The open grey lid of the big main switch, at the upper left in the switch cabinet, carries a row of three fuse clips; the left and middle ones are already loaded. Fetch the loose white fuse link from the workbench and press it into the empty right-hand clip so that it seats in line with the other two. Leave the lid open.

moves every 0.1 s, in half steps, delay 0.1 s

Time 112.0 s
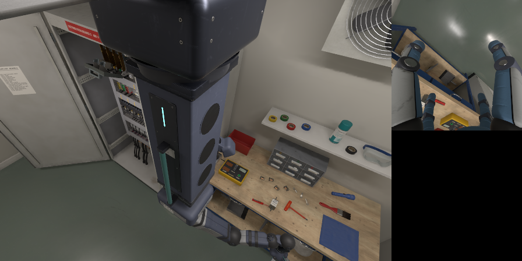C545 R618831322500600500419500558150t500414647i586500647m500586647r414500647e555788334

hold
R513500506497506494500t500504500i496500500m500496500r504500500
R530500514492512487500t500507500i493500500m500493500r507500500
R544498522491518479500t500510500i490500500m500490500r510500500
R553496531494522475500t500510500i490500500m500490500r510500500
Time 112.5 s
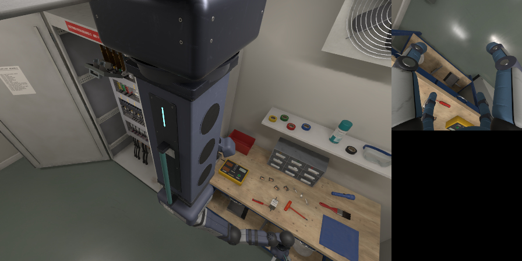C545 R623831324507600496423508563144t500420647i580500647m500580647r420500647e555788335

R556494540498522472500t500509500i490500500m500490500r510500500
R558490548502520469500t500506500i490500500m500490500r510500500
R553490555505520469500t500505500i489500500m500489500r511500500
R550488563512518470500t500505500i489500500m500489500r511500500
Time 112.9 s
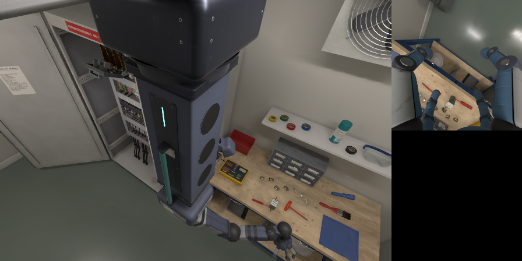C545 R635829333527596493438523575121t500431647i567500647m500567647r433500647e555789339

R545486570516516471500t500507500i489500500m500489500r511500500
R540486577520516471500t500508500i491500500m500491500r509500500
R533486570519512477500t500508500i496500500m500496500r504500500e498502510
R520490554516508485500t500508500i497500500m500497500r503500500e508492497
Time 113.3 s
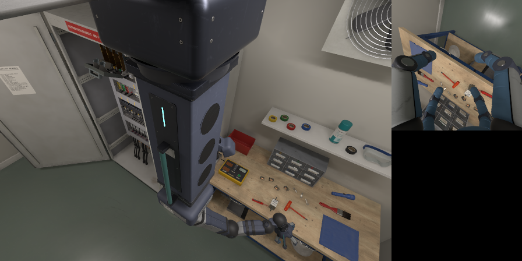C545 R645826350546589500453525585100t500439647i555500647m500555647r445500647e554791344

R514494542515504490500t500499499i495500499m500495499r505500499
R512498543515502490500t500509499i479500497m500479497r521500497
R513492549517504489500t500499500i499500500m500499500r501500500
R510488567525506488500t500503500
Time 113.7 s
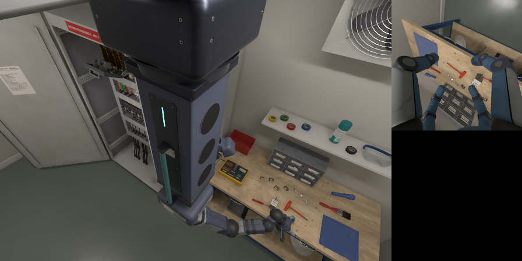C545 R648823360553584507458519589082t500446646i544500646m500544646r456500646e554790345

R509484586530506487500t500502500i509500501m500509501r491500501
R500484595535504491500t500502500i505500500m500505500r495500500
R494484596536502495500
R485486593536500499500
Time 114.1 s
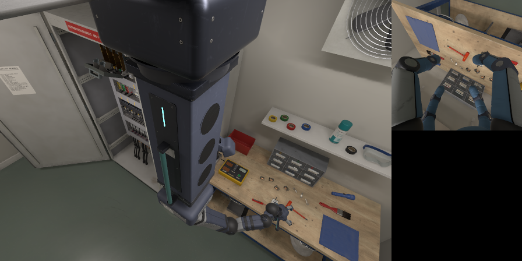C545 R649819379560576524463500593088t500447647i552500647m500552647r448500647e553791348

R479486592538498500500
R473486589537498505500
R467486588536498509500
R460486585536496511500
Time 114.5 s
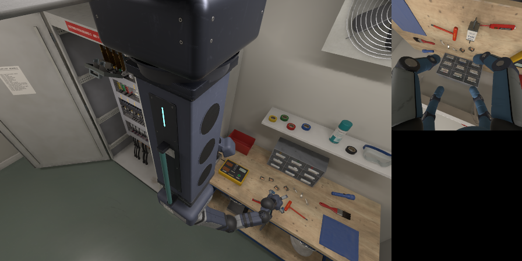C545 R642815403558567546463471588089t500447647i553500647m500553647r447500647e552792352

R457488577534494513500
R459490567528494514500
R464492556524494513500
R470494541518494512500
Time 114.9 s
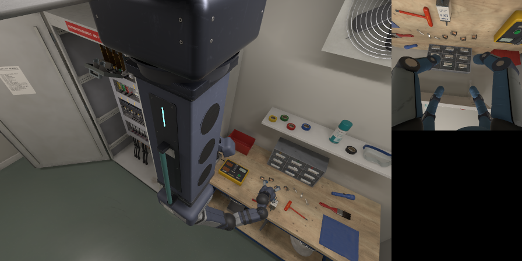C545 R634813417550561561464450579089t500447647i553500647m500553647r447500647e552792354

R478496526511496508500
R490496514
hold
hold
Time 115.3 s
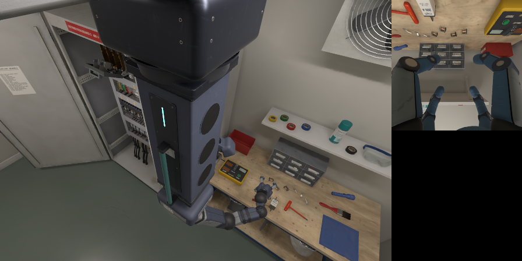C545 R630812422546559566466443575089t500447647i553500647m500553647r447500647e551792355

hold
B500498500
B500488500
B499473500
B498459500
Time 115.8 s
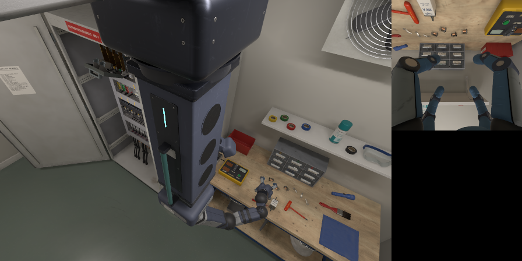C545 R631812421546559566465443575089t500447647i553500647m500553647r447500647e553792354

B498451500
B498450500
B498457500
B498469500
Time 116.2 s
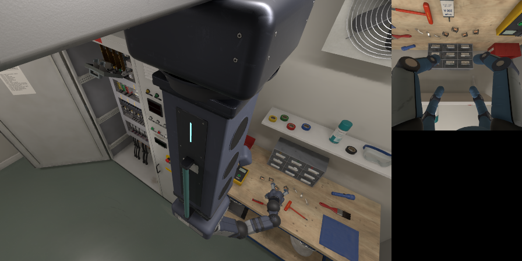C545 R647812409546559566465443575089t500447647i553500647m500553647r447500647e569792342

B499486500
hold
hold
hold
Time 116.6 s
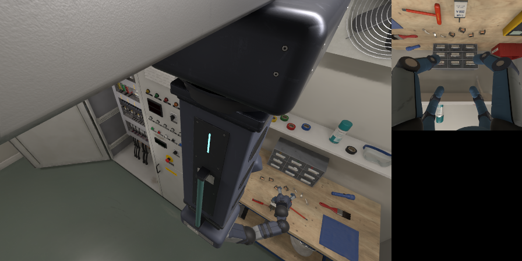C545 R654812403546559566465443575089t500447647i553500647m500553647r447500647e575792336

hold
hold
hold
R500504500
R500512500e500512500
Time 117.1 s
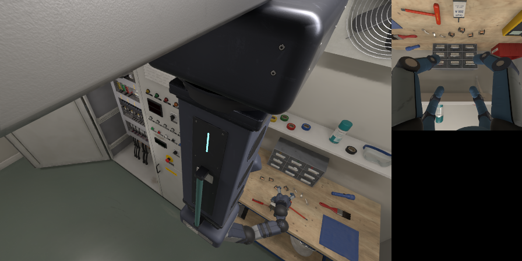C545 R653812404546559566465443575089t500447647i553500647m500553647r447500647e575792337

R500524500e502526500
R500534500e502536500
R500540500e500540500
R500548500e496544501
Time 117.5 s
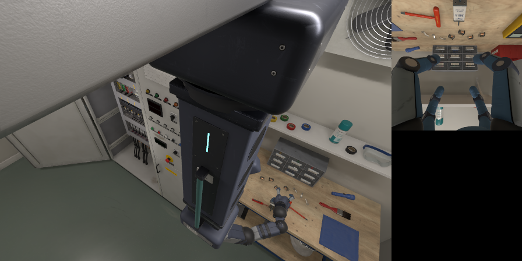C545 R653817404546559566465443575089t500447647i553500647m500553647r447500647e575797337

R500552500e494546501
R500546500e498544500
R500544500e498542500
R500538500e500540500
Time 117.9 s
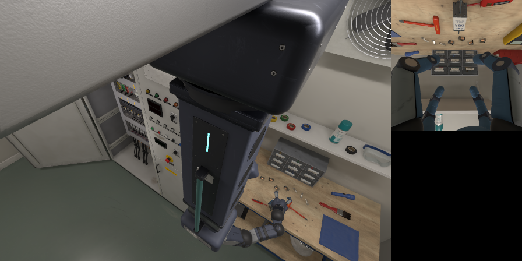C545 R653829404546559566465443575089t500447647i553500647m500553647r447500647e574809337

R498538500e500540500
R500538500e502540500
R500540500e500540500
R502542500e500540500
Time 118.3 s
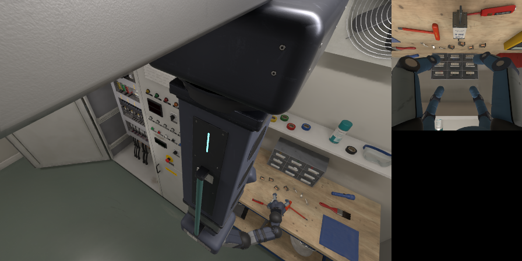C545 R653837404546559566465443575089t500447647i553500647m500553647r447500647e574816337

R500540500e500540500
R500538500e500540500
R500538500e500540500
R500540500e500540500
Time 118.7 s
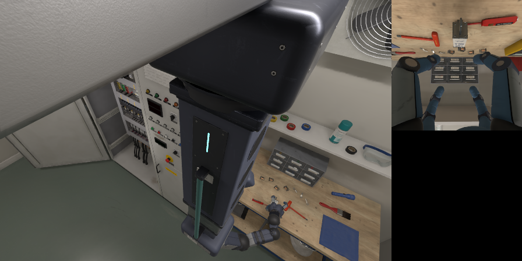C545 R654847404546559566465443575089t500447647i553500647m500553647r447500647e574827337

R500542500e500540500
R500540500e500540500
R500538500e500540500
R500538500e500540500
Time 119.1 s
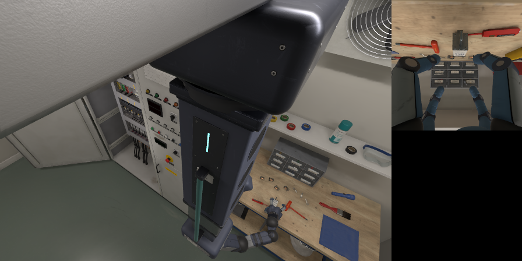C545 R653855404546559566465443575089t500447647i553500647m500553647r447500647e574834337

R500538500e500540500
R500532500e504538499
R500522500e506530501
R500512500e504516499
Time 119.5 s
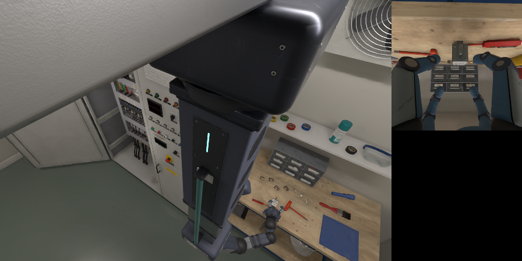C545 R653863404546559566465443575089t500447647i553500647m500553647r447500647e575843337

hold
hold
R502502514t500501500i499500500m500499500r501500500
R506506527500502500500
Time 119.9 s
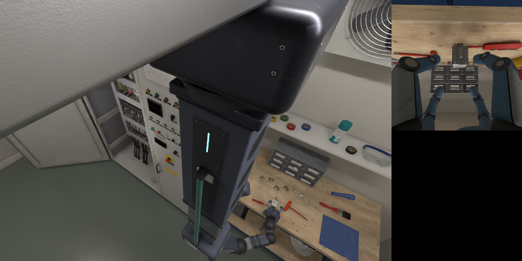C545 R653864404546559566465443575089t500447647i553500647m500553647r447500647e575845337

R513512536
R520522539500502500500
R525532543
R527536543
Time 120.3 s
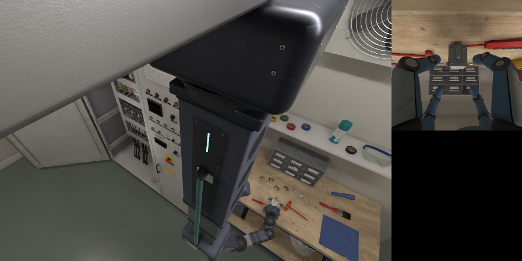C545 R656867411547559566466443575088t500448647i552500647m500552647r448500647e575844341

R525532535
R522526527
R515520520
R510514515
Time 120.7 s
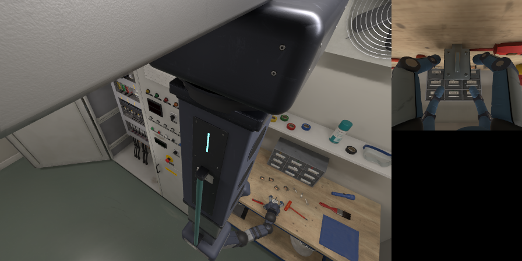C545 R662874419547559566466443575088t500448647i552500647m500552647r448500647e577840347

R505508507
hold
hold
R500504500t500502500i498500500m500498500r502500500
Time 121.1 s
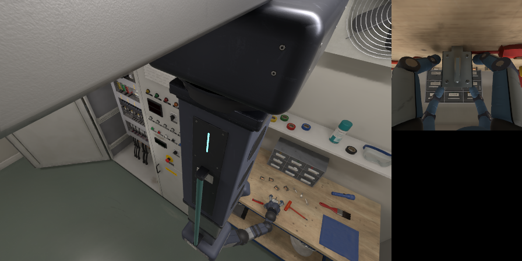C545 R663876421547559566466443575088t500448647i552500647m500552647r448500647e578839348

R500508500t500505500i495500500m500495500r505500500
R500510500t500505500
R500510500t500505500i495500500m500495500r505500500
R500510502t500505500i495500500m500495500r505500500
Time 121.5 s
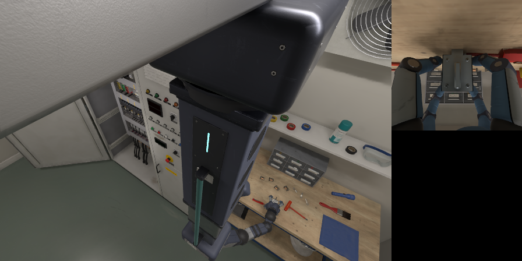C545 R663878421547559566466443575080t500452647i548500647m500548647r452500647e578839348

R500510502t500505500i495499500m500495500r505500500
R500508500500502500500t500505500i495499500m500495500r505500500
Rt500505500i496498500m500495500r505500500
R500504500500500500500t500505500i496498500m500495500r505500500
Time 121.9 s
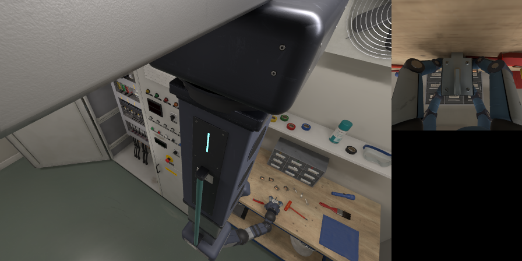C545 R663879421547559566467443575069t500458647i540502646m500543647r457500647e578839349

R500502500t500501500i501498500m500501500r505500500
Rt500505499i494498499m500492499r507500499
Rt500516495i478498493m499476493r522500493
Rt500526490i464498484m499462484r534501485
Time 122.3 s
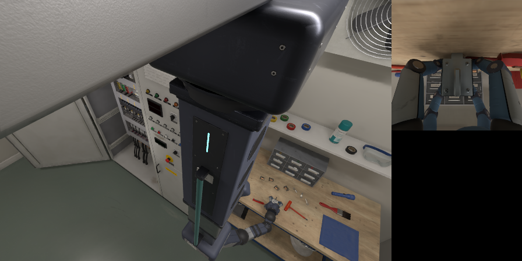C545 R663879421547559566467443575064t500461647i539502646m501540647r461499647e578839348

Rt500528488i461497481m498462482r537502482
Ri463495482m496466484r535505483
Ri466492483m494469485
Ri466490484r533507484
R500496502r533508484
Ri466489483m493468485
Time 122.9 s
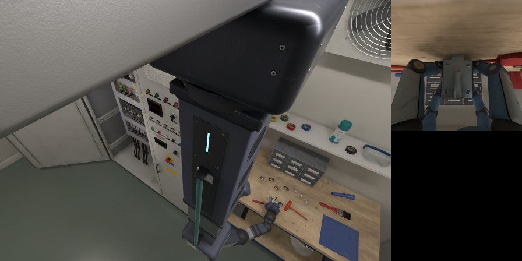C545 R663879421547559566467443575054t500464646i534506645m504534645r466496645e578839349

hold
Ri466487483r533510484
hold
R494494501500498502500i466486483m492469485r533511484
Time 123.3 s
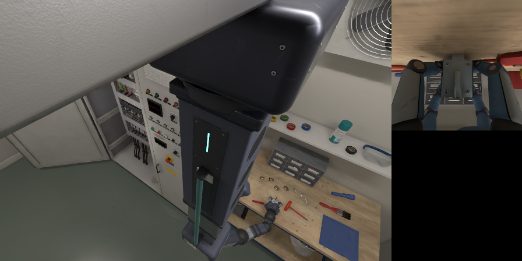C545 R663879422547559566467443575054t500464646i534505645m504534645r466496645e578839349

R482484505503496504500
R482468501503496504500i466485483m491469485r533511484
R488446490500500502500
R508432471497506496500i466484482m490469485r533512483
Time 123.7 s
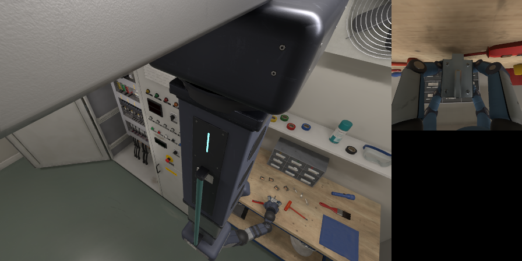C545 R660874422544559567467441574054t500464646i534505645m504534645r466496645e577840348

R527428453496512486500
R537432436495520482500i466482482m489469485r533513483
R537444422498528484500
R532458414502534486500
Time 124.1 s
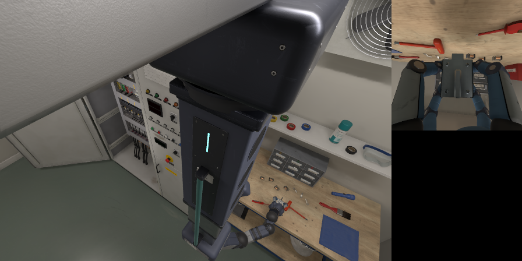C545 R666859410558556559471447579054t500464646i534505645m504534645r466496645e577841344

R523468410502536490500i466481482m488469485r533514484
R514474405505536493500
R508478402507536493500i465480481m487469485r533515483
R497484399507538495500
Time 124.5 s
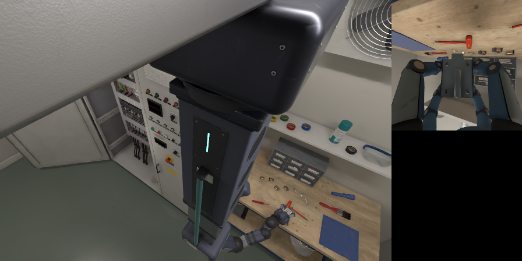C545 R671852389575550543488446583054t500464646i534504645m504534645r466496645e571848340

R487486399510538497500i465479481m486469485r533516483
R482488404510534499500
R479492414508528499500i465478481r533517483
R480494430508524499500
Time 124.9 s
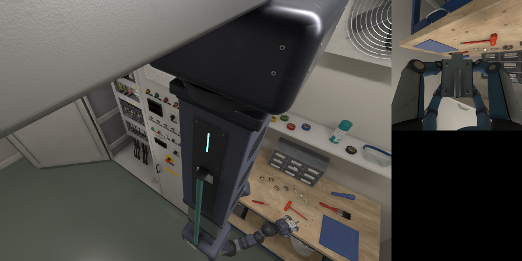C545 R668850367585546526508440580054t500464646i534504645m504534645r466497645e561855336

R482496446506518499500
R489498465504512499500m484469485r533517483
R498498484
hold
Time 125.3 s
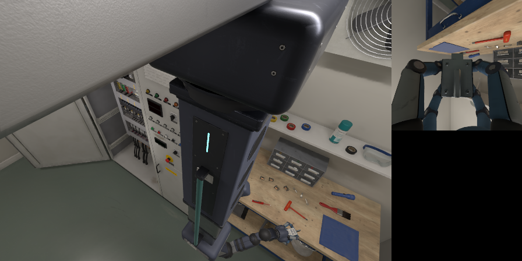C545 R665849357588545518517437576054t500463646i534504645m504534645r466497645e556858335

Rt501526489m483469485r533518483
R500498498
hold
Rt501526488i465478480m482469484r533519482
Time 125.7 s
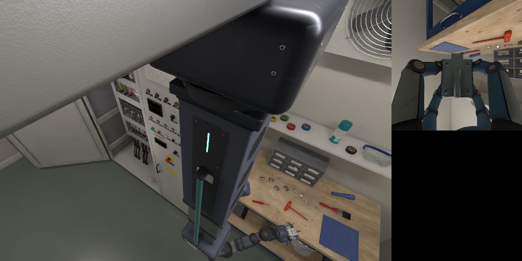C545 R665849357588545518517437576054t500464646i534504645m504534645r466497645e556858335

hold
hold
R502500500t501526488m481469484r533520482
hold
hold
Rt501526488m480469484r534521481
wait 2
R500494500t501526489m478469484
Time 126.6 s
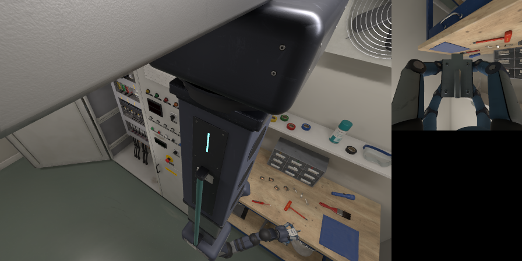C545 R665849357588545518517437576055t500464645i534504645m504534645r466497645e556858335

R500486500e500486500
R500476500e500474500
R500470500e500468500
R500464500e502464500
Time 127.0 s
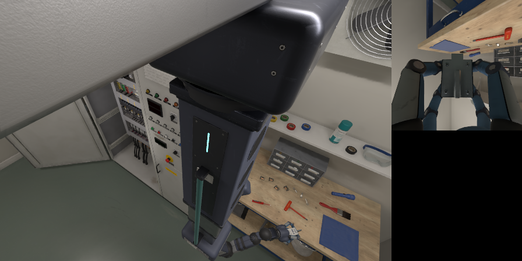C545 R665845357588545518517437576055t500464645i534504645m504534645r466497645e556854335

R500454500e504458501
R500446500e506456501
R500452500t501526488m477468483r534522481e504458501
R500460500t501526488e502460500
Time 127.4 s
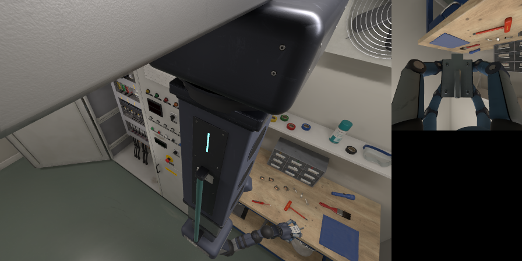C545 R665835357588545518517437576055t500464645i534504645m504534645r466497645e556847335

R500462500t501526488e500460500
R500460500t501526488e502458500
R500458500t501526488e502458500
R500456500t501526489e502458500
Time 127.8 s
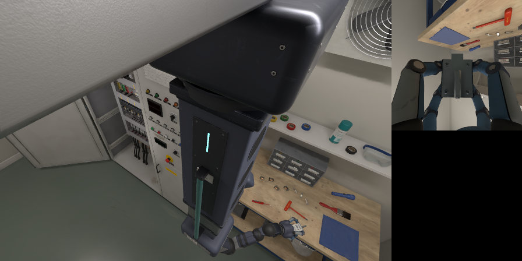C545 R665826357588545518517437576055t500464645i534504645m504534645r465497645e556838335

R500458500t501526489e502458500
R500458500t501526488e502458500
R500460500t501526488e500458500
R500456500t501526489e502458500
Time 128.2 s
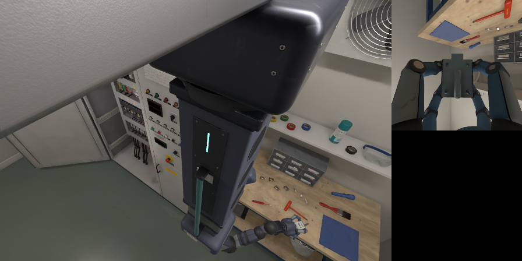C545 R665817357588545518517437576055t500464645i534504645m504534645r465497645e557829335

R500458500t501526489r533522482e502460500
R500460500t501526489e502460500
R500460500t501526489e502460500
R500460500t501526489e500460500
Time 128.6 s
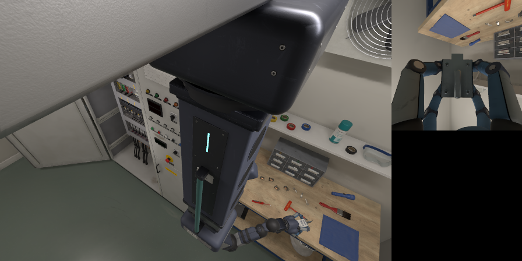C545 R665808357588545518517437576055t500464645i534504645m503534645r465497645e557820335

R500458500t501526489e502458500
R500458500t501526489e502458500
R500460500t501526489e502460500
R500460500t501526489e502460500
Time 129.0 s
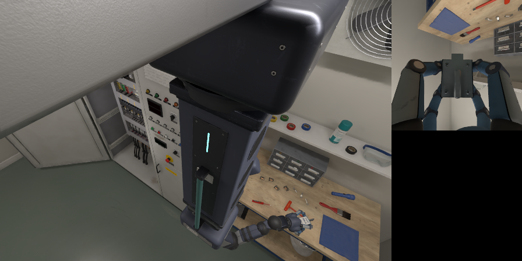C545 R665799357588545518517437576055t500464645i534504645m503534645r465497645e557811335

R500460500t502526489e502460500
R500458502t502526489e502460500
R500460502t502526489e500460500
R500458500t502526489e500458500
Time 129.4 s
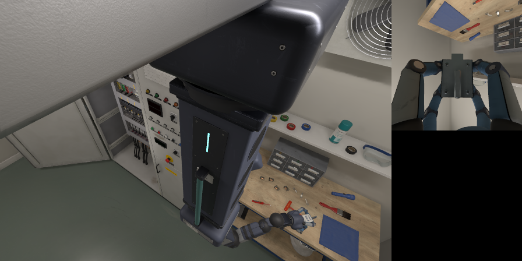C545 R665791357588545518517437576055t500464645i534504645m503534645r465497645e557802335

R500460498t502526489e500458500
R500466500t502526489e498460498
R500474500t502526489e496466499
R500482500t502526489e498478498
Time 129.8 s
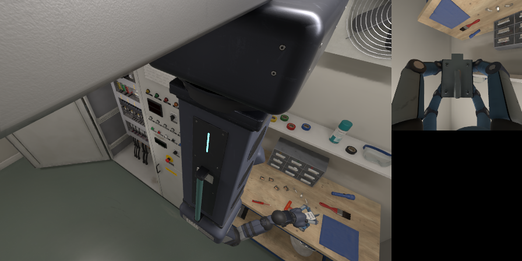C545 R665783357588545518517437576055t500464645i534504645m503534645r465497645e556793335

R500490500t502526489
Rt502526489
Rt502526489
Rt502526489
Rt502526489
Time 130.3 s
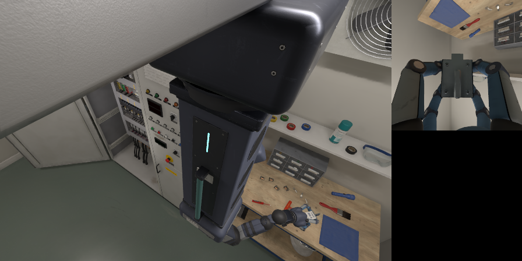C545 R665782357588545518517437576055t500464645i534504645m503534645r465497645e556791335

Rt502526489
Rt502526489 E509498
Rt502526489 E529493
Rt502526489 E557485
Rt502526489 E586478
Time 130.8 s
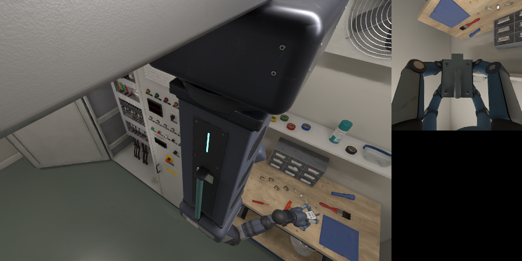C545 R665781357588545518517437576055t500464645i534504645m503534645r465497645e556791335

Rt502526489 E613471
Rt502526489 E635466
Rt502526489 E652461
Rt502526489 E662459
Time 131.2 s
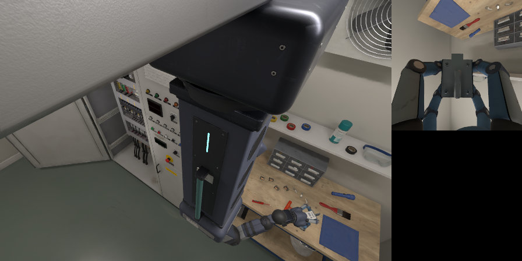C545 R665781357588545518517437576055t500464645i534504645m503534645r465497645e556791335

Rt502526489 E665458
Rt502526489 E661459
Rt502526489 E650461
Rt502526489 E633466
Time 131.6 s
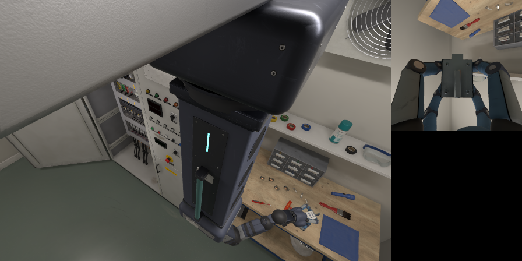C545 R665781357588545518517437576055t500464645i534504645m503534645r465497645e556791335

Rt502526489 E610472
Rt502526489 E583479
Rt502526489 E552487
Rt502526489
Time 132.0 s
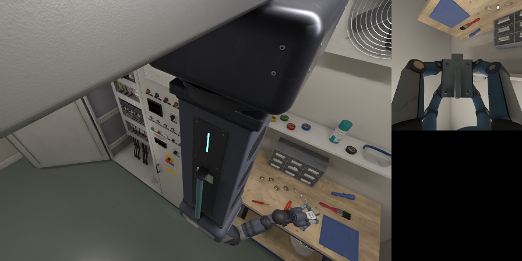C545 R665781357588545518517437576055t500464645i534504645m503534645r465497645e556791335

Rt502526489
Rt502526489
Rt502526489
Rt502526489
Rt502526489
Rt502526489
Rt502526489 B500502500
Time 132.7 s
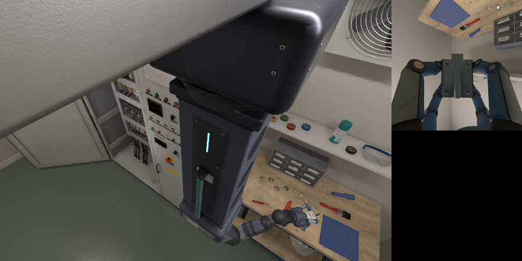C545 R665781357588545518517437576055t500464645i534504645m503534645r465497645e556791335

Rt502526489 B499505500
Rt502526489 B497508500
Rt502526489 B496512500
Rt502526489 B496516500
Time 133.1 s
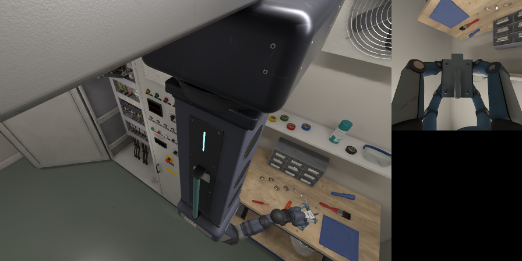C545 R663781358588545518517437576055t500464645i534504645m503534645r465497645e554790336

Rt502526489 B495520500
Rt502526489 B493523500
Rt502526489 B492526500
Rt502526489 B491530500
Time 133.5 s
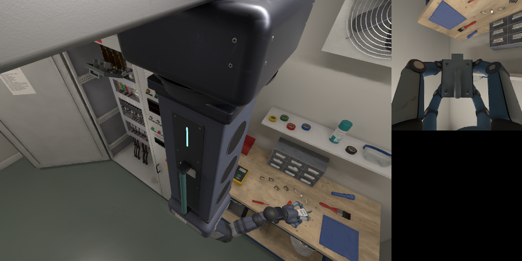C545 R654781361588545518517437576055t500464645i534504645m503534645r465497645e546790339

Rt502526489 B490534500
Rt502526489 B489537499
Rt502526489 B489540499
Rt502526489 B488543500
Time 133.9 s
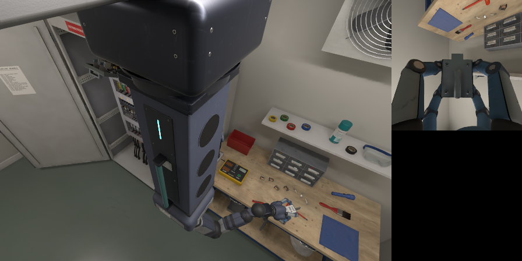C545 R638781366588545518517437576055t500464645i534504645m503534645r465497645e531790343

Rt502526489 B486547500
Rt502526489 B485549500
Rt502526489 B485552500
Rt502526489 B485554500
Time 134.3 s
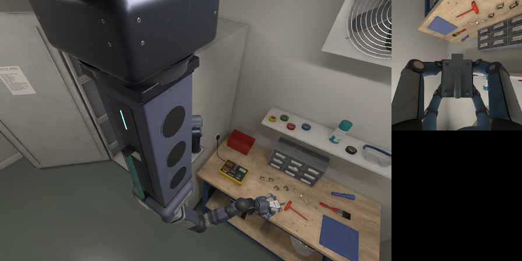C545 R618781373588545518517437576055t500464645i534504645m503534645r465497645e511790350

Rt502526489 B484557499
Rt502526489 B483559499
Rt502526489 B482561500
Rt502526489 B481563500
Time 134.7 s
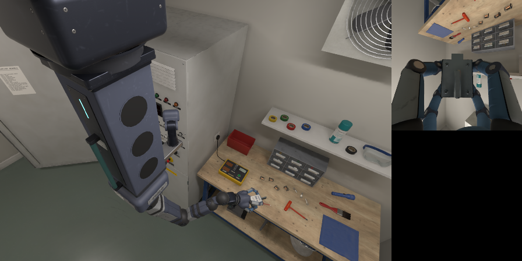C545 R593781382588545517517437576055t500464645i534504645m503534645r465497645e486790359

Rt502526489 B481565500
Rt502526489 B481566500
Rt502526489 B481567500
Rt502526489 B480569499
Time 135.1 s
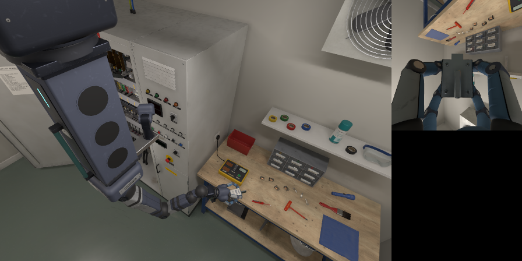C545 R560781394588545517517437576055t500464645i534504645m503534645r465497645e451790372

Rt502526489 B480570499
Rt502526489 B480571500
Rt502526489 B479571500
Rt502526489 B479571499
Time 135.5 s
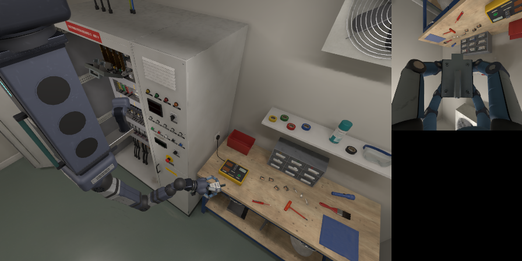C545 R529781405588545517517437576055t500464645i534504645m503534645r465497645e420790383

Rt502526489 B479571499
Rt502526489 B480571500
Rt502526489 B480571500
Rt502526489 B479571500
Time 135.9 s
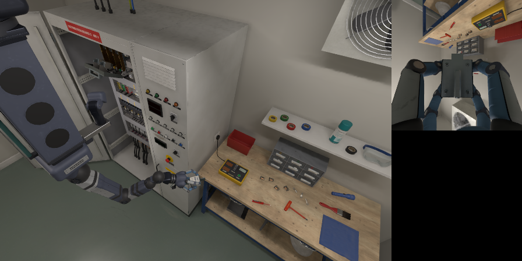C545 R498781415588545517518437575055t500464645i534504645m503534645r465497645e389790394

Rt502526489 B479570500
Rt502526489 B480569499
Rt502526489 B481568499
Rt502526489 B481566500
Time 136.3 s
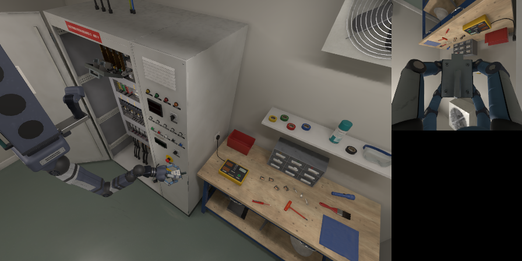C545 R472781425588545517518437575055t500464645i534504645m503534645r465497645e366790402

Rt502526489 B481565500
Rt502526489 B481564500
Rt502526489 B482562500
Rt502526489 B483559499
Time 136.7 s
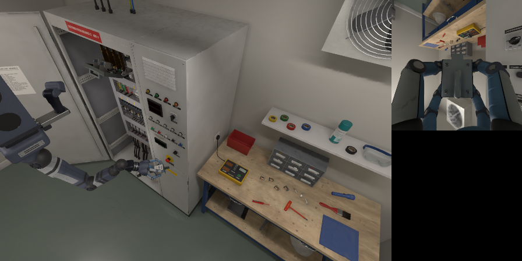C545 R443781435588545517518437575055t500464645i534504645m503534645r465497645e337790412

Rt502526489 B484557499
Rt502526489 B484555500
Rt502526489 B485553500
Rt502526489 B485550500
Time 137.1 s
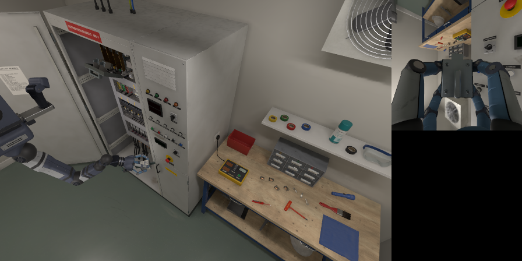C545 R419781444588545517518437575055t500464645i534504645m503534645r465497645e312790421

Rt502526489 B486547500
Rt502526489 B487544500
Rt502526489 B488541499
Rt502526489 B489537499
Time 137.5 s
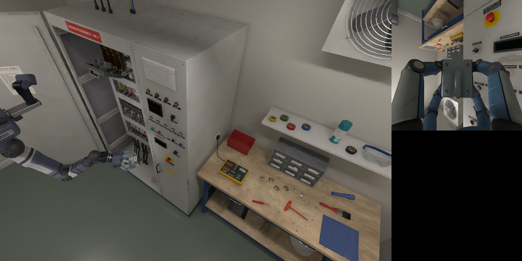C545 R399781451588545517518437575055t500464645i534504645m503534645r465497645e291790429

Rt502526489 B490534500
Rt502526489 B491531500
Rt502526489 B492528500
Rt502526489 B493524500
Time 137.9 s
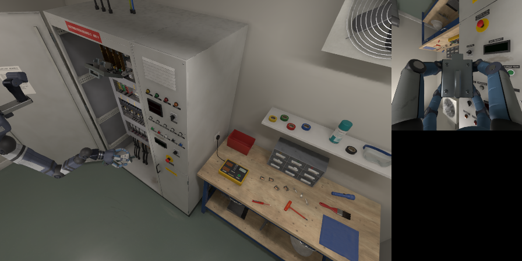C545 R384781456588545517518437575055t500464645i534504645m503534645r465497645e276790434

Rt502526489 B494520500
Rt502526489 B496517500
Rt502526489 B497513500
Rt502526489 B497509500
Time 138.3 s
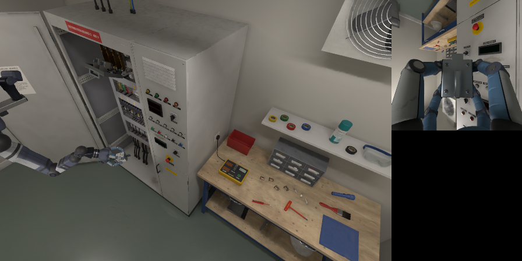C545 R375781459588545517518437575055t500464645i534504645m503534645r465497645e266791438

Rt502526489 B498505500
Rt502526489
Rt502526489
Rt502526489
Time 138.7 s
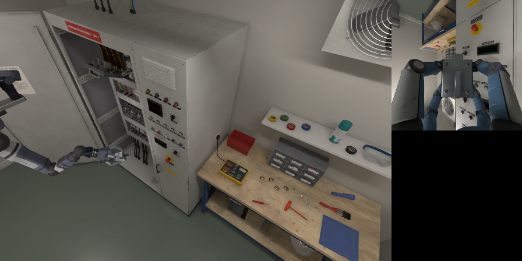C545 R374781460588545517518437575055t500464645i534504645m503534645r465497645e264791439

Rt502526489
Rt502526489
Rt502526489
Rt502526489
Rt502526489
Rt502526489
Rt502526489
R501494506t502526489
R504484522500496500500t502526489
R506472539500492500500t502526489
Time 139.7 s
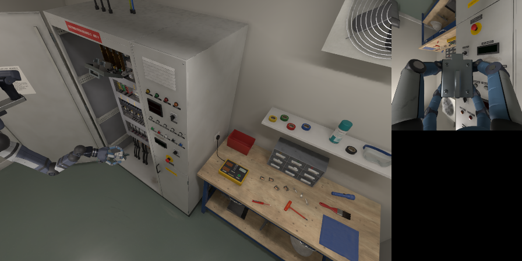C545 R374781461588545517518437575055t500464645i534504645m503534645r465497645e265790439

R507462555500490500500t502526489
R508454571500488502500t502526489
R505446579500486502500t502526489
R501442580500484500500t502526489
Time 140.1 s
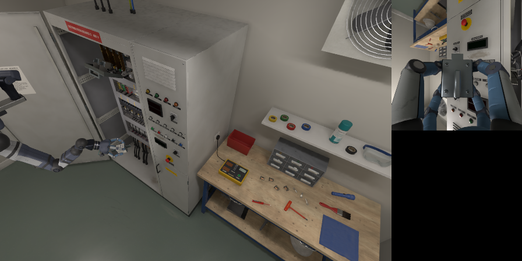C545 R376770476585546526511437577055t500464645i534504645m503534645r465497645e273785446

R496442582500484500500t502526489
R492442582500486502500t502526489
R486440583500486502500t502526489
R482440583500484500500t502526489
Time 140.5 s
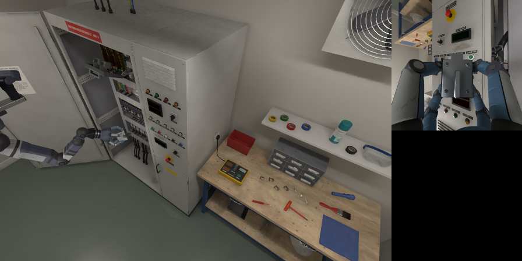C545 R374759492582546534503437578055t500464645i534504645m503534645r465497645e278779452

R479440580500484500500t502526489
R475438578500486500500t502526489
R471438576500486500500t502526489
R469438573500486502500t502526489
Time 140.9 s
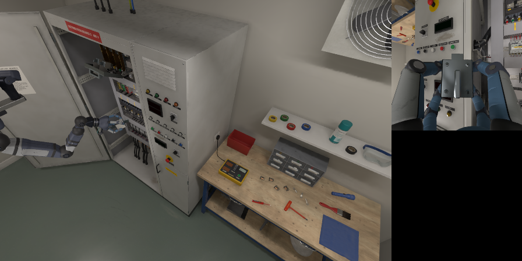C545 R369746510578546543495437578055t500464645i534504645m503534645r465497645e283771461

R463438575500484502500t502526489
R459436571500484500500t502526489
R458438566500486500500t502526489
R456436564500486500500t502526489
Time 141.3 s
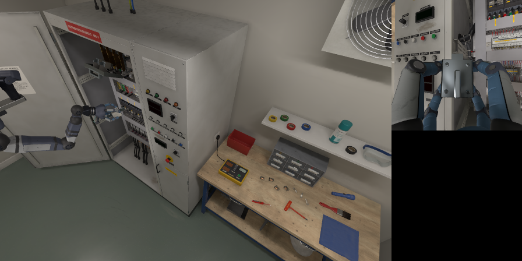C545 R359731527572547552485437577055t500464645i534504645m503534645r465497645e286759474

R450436562500486500500t502526489
R446438559500486502500t502526489
R445438555498486502500t502526489
R443436553498484500500t502526489
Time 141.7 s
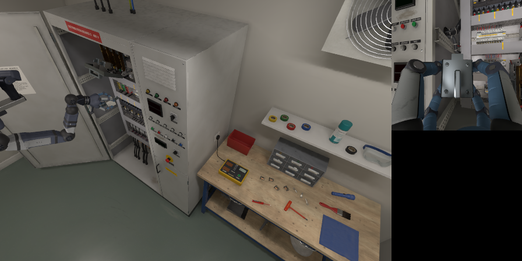C545 R347717541565548559478438575055t500464645i534504645m503534645r465497645e285748484

R439436549500484500500t502526489
R435438546500486500500t502526489
R434438542500486500500t502526489
R434438538500486502500t502526489
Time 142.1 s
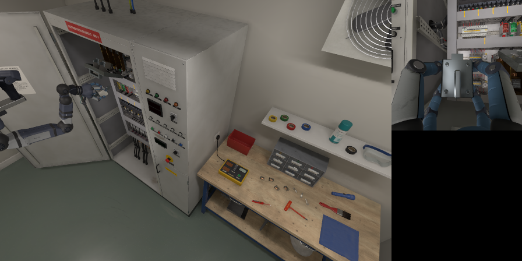C545 R334706550559548565470438573055t500464645i534504645m503534645r465497645e282740491

R439444531500488502500t502526489
R447454525500490500500t502526489
R458466518500490500500t502526489
R471474511t502526489
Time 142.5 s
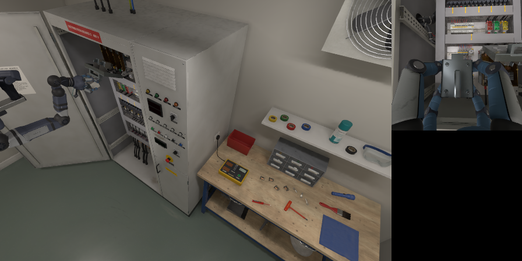C545 R320694557552548570464438570055t500464645i534504645m503534645r465497645e277728499

R486486505500498500500t502526489
R496494502500498500500t502526489
Rt502526489
Rt502526489
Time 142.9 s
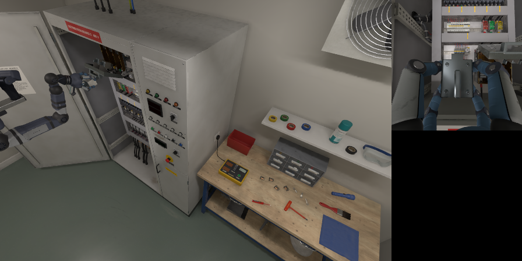C545 R318692557551548571463438569055t500464645i534504645m503534645r465497645e276727499

Rt502526489 B501501500
Rt502526489 B505504500
Rt502526489 B513510500
Rt502526489 B522516500
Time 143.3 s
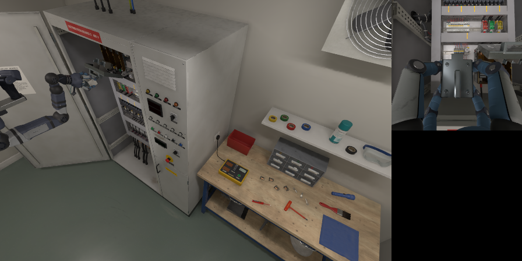C545 R319692560551548571463438569055t500464645i534504645m503534645r465497645e276727503

Rt502526489 B529522500
Rt502526489 B536527499
Rt502526489 B542532499
Rt502526489 B546535500
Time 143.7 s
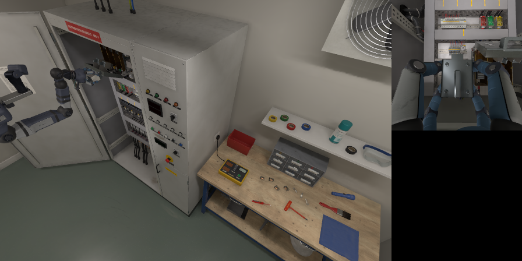C545 R319692576551548571463438569055t500464645i534504645m503534645r465497645e276727516

Rt502526489 B549537500
Rt502526489 B552539499
Rt502526489 B553540499
Rt502526489 B552539500
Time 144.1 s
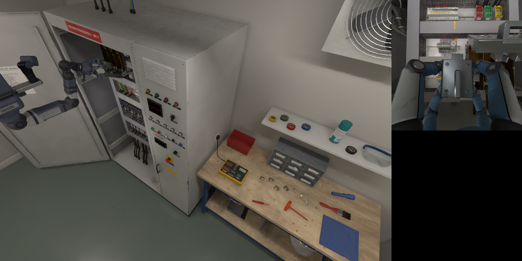C545 R318692608552548571463438569055t500464645i534504645m503534645r465497645e276727550

Rt502526489 B550538500
Rt502526489 B547536499
Rt502526489 B543533499
Rt502526489 B538529500
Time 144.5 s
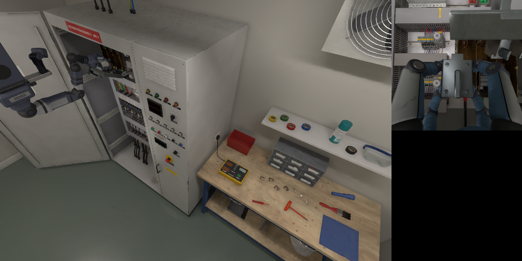C545 R318692632552548571463438569055t500464645i534504645m503534645r465497645e275727571

Rt502526489 B532524500
Rt502526489 B525518500
Rt502526489 B517512500
Rt502526489 B509507500
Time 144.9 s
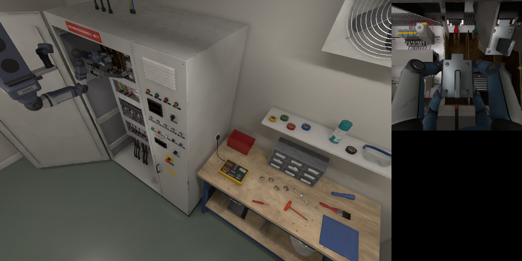C545 R318692648552548571463438569055t500464645i534504645m503534645r465497645e275727589

Rt502526489
Rt502526489
Rt502526489
Rt502526489
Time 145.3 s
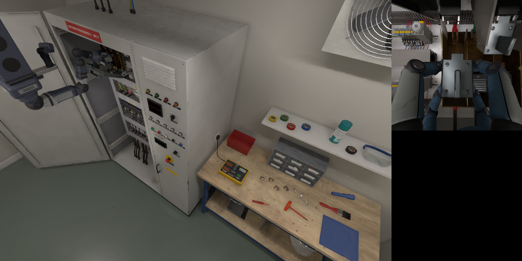C545 R318692650552548571463438569055t500464645i534504645m503534645r465497645e275727592

Rt502526489
Rt502526489
Rt502526489
Rt502526489
Rt502526489
Rt502526489
R502502502498500502500t502526489
R507506507492500505500t502526489
R513512511485498511500t502526489
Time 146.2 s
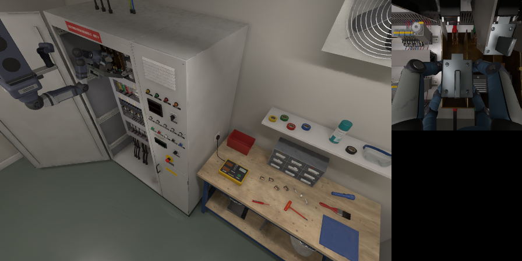C545 R319693651551551569464439571055t500464645i534504645m503534645r465497645e275725592

R517516516481498512500t502526489
R517522516479498514500t502526489
R517524516476498518500t502526489
R517526514476498518500t502526489
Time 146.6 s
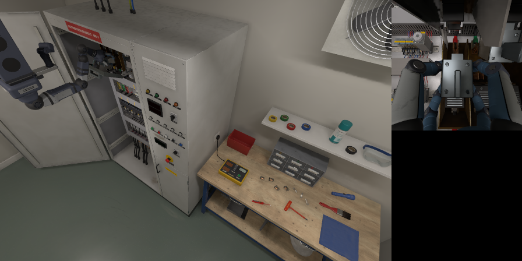C545 R322699654543568560470448580055t500464645i534504645m503534645r465497645e276716592

R515526511474498518500t502526489
R511528509474498518500t502526489
R507526507476500518500t502526489
R504526500479500516500t502526489
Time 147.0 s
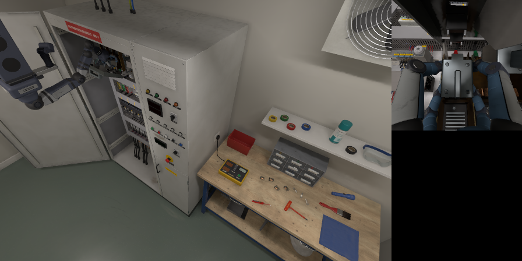C545 R324705656533582548474459588055t500464645i534504645m503534645r465497645e276706592

R500522496481500512500t502526489
R498516496485500511500t502526489
R496510496489500507500t502526489
R496506496494500503500t502526489
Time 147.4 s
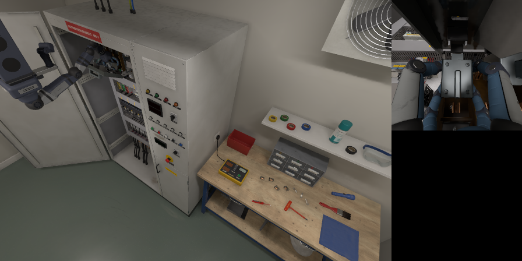C545 R324710655525590536478469593055t500464645i534504645m503534645r465497645e275694590

Rt502526489
Rt502526489
Rt502526489
Rt502526489
R500500500498500502500t502526489
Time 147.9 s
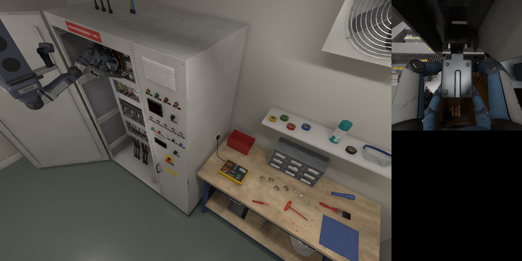C545 R324711654524591534478471593055t500464645i534504645m503534645r465497645e275693590

R498504498495500506500t502526489
R496506496494500505500t502526489
R496506496494500503500t502526489
R496506496t502526489
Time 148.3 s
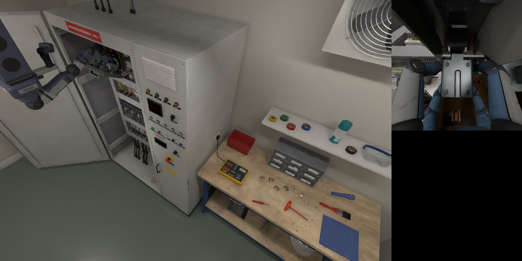C545 R323713654521593530479474594055t500464645i534504645m503534645r465497645e274686589

R496506496t502526489
R497510494t502526489
R497508494t502526489
R497512494t502526489
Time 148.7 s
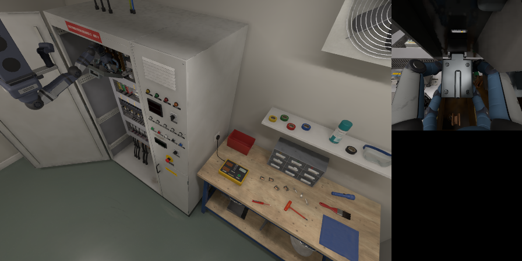C545 R323714653521593531479474594055t500464645i534504645m503535645r465497645e275693590

R495516494t502526489
R495518492t502526489
R493522491496498504500t502526489
Rt502526489m478467482
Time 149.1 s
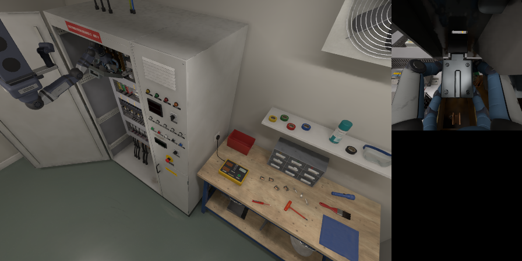C545 R323714653522592532479473594055t500464645i534505645m503535645r465498645e276697591

Ri466495483m497465483r535502483
R494520495
R496512498
R498504502
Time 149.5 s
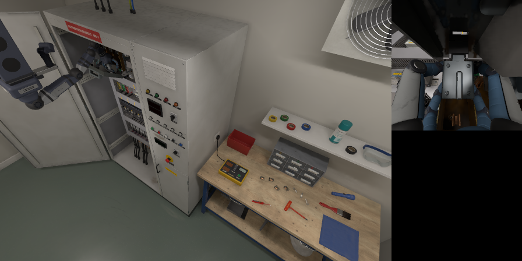C545 R323715652521593530478474594053t500466645i532509644m505535645r469495644e276695590

R500498504
R502494504t500524490m495467485r530506486
R502492504
R502492504
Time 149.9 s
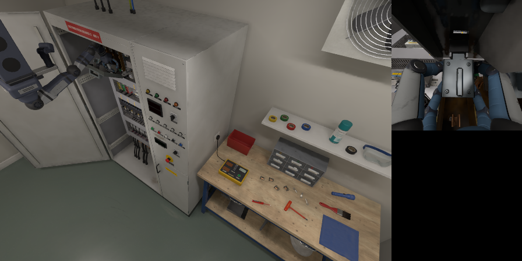C545 R323714653520594529478475594052t500465645i533508645m506533644r470494644e274688589

hold
Rt500525489m493470486r528508486
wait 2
R500496504t500513495i482496493m497484494r515503494
Rt500500501i499500500m500499500r501500500
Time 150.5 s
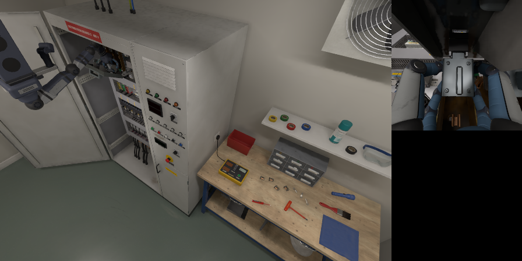C545 R323714653520594529478475594052t500465645i533508645m506533644r470493644e274687589

R500496502502500498500t500499500i501500500m500501500r499500500
R500496502
R502494504504502498500t500501499m499501500r499502500
R502492504t500501499i500499500m499501500
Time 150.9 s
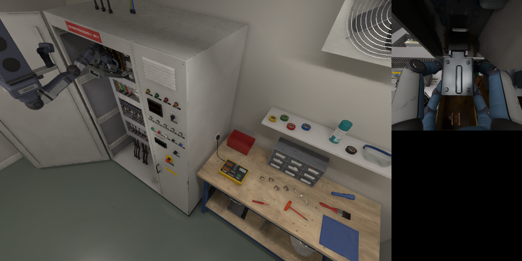C545 R323714653521593530478475594056t500461646i535508645m508534645r468491644e274689589

R504490504504500496500t500497499i505499500m498506500r495502500
R503484506509500493500t500493500i511496501m496511501r487504501
R503480506513500491500t500491501i511494501m494510502r485505502
R502474504517500489500t500495501i507494501r491506502
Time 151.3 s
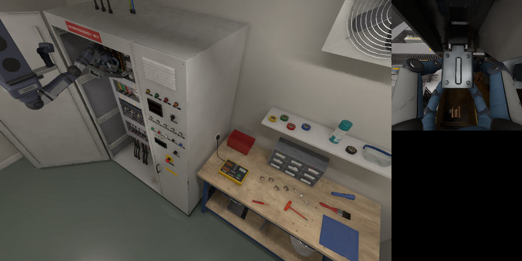C545 R324711655524591534478471593065t500458645i539506645m506539645r463494644e275692590

R498470502521502486500t500500501i502496501
R496468498524502482500t500502500
R493470493524500482500m499500500
R489470491524500482500
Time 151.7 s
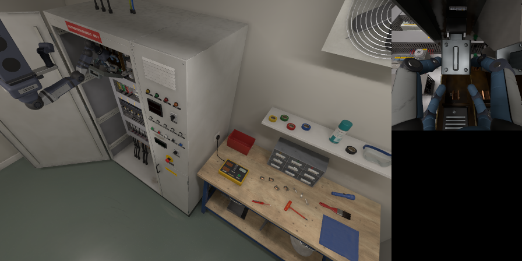C545 R324704655534581548475459588075t500454647i546500647m501545647r454499646e276705592

R485472489526502482500
R485472487526502482500
R483474484524502482500
R481476486523502484500
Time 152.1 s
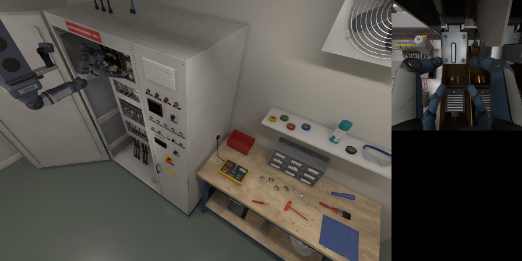C545 R321697653544565562469447579076t500453647i545500647m500545647r454500646e276717592

R483482486521502488500
R489486489515500489500
R495492494509500493500
hold
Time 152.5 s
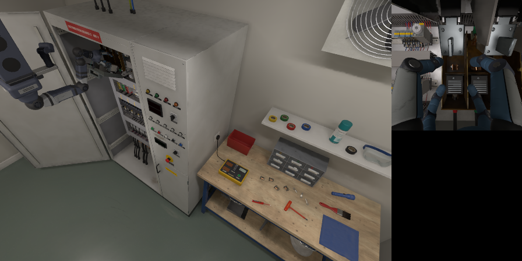C545 R318692650551550570464439570075t500455646i545500647m500545647r454500646e275726592

R500500500
hold
B499500500
B493500500
B480500500
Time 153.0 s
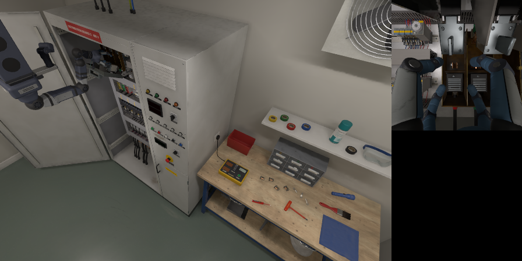C545 R318692650552548571463438569075t500455646i545500647m500545647r454500646e275727592

B466500500
B455500500
B447500500
B441500500
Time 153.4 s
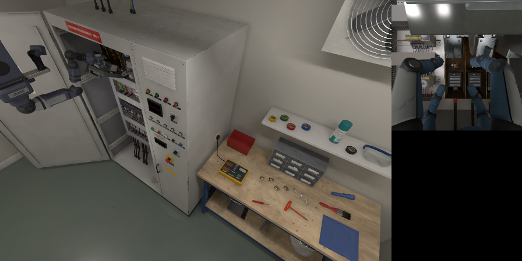C545 R308692637552548571463438569075t500455646i545500647m500545647r454500646e267727581

B440500500
B442500500
B447500500
B456500500
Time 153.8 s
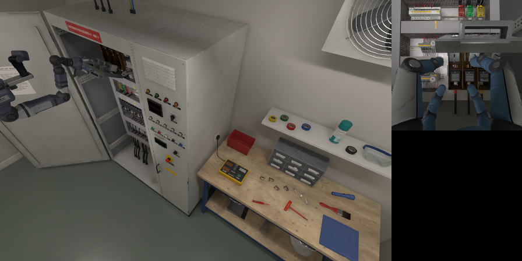C545 R293692615552548571463438569075t500455646i545500647m500545647r454500646e252727560

B468500500
B481500500
hold
hold
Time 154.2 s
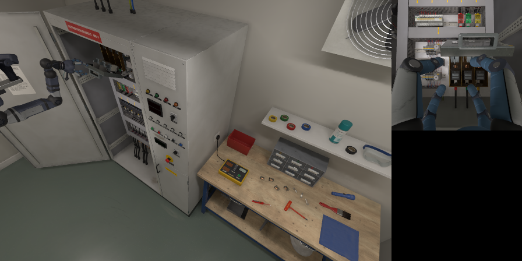C545 R285692605552548571463438569075t500455646i545500647m500545647r454500646e243727548

B500500500
hold
hold
hold
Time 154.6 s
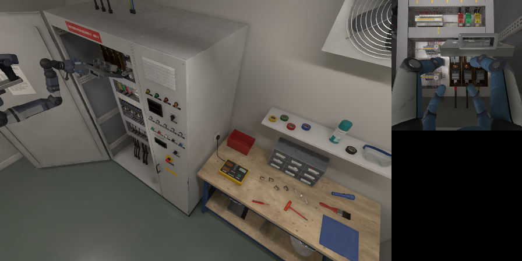C545 R285692605552548571463438569075t500455646i545500647m500545647r454500646e243727548

hold
hold
hold
hold
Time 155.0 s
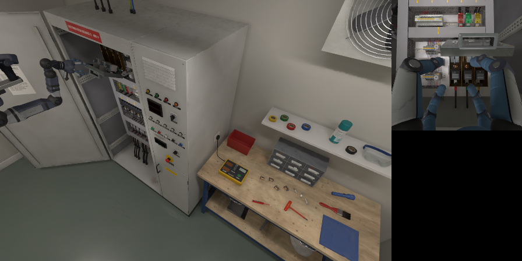C545 R285692605552548571463438569075t500455646i545500647m500545647r454500646e243727548

hold
hold
hold
hold
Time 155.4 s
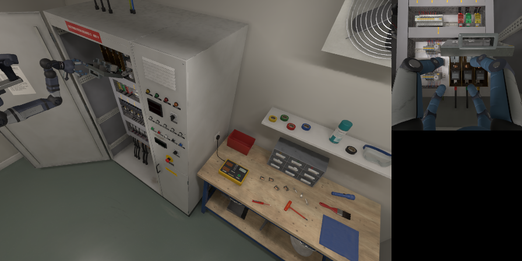C545 R285692605552548571463438569075t500455646i545500647m500545647r454500646e243727548

done
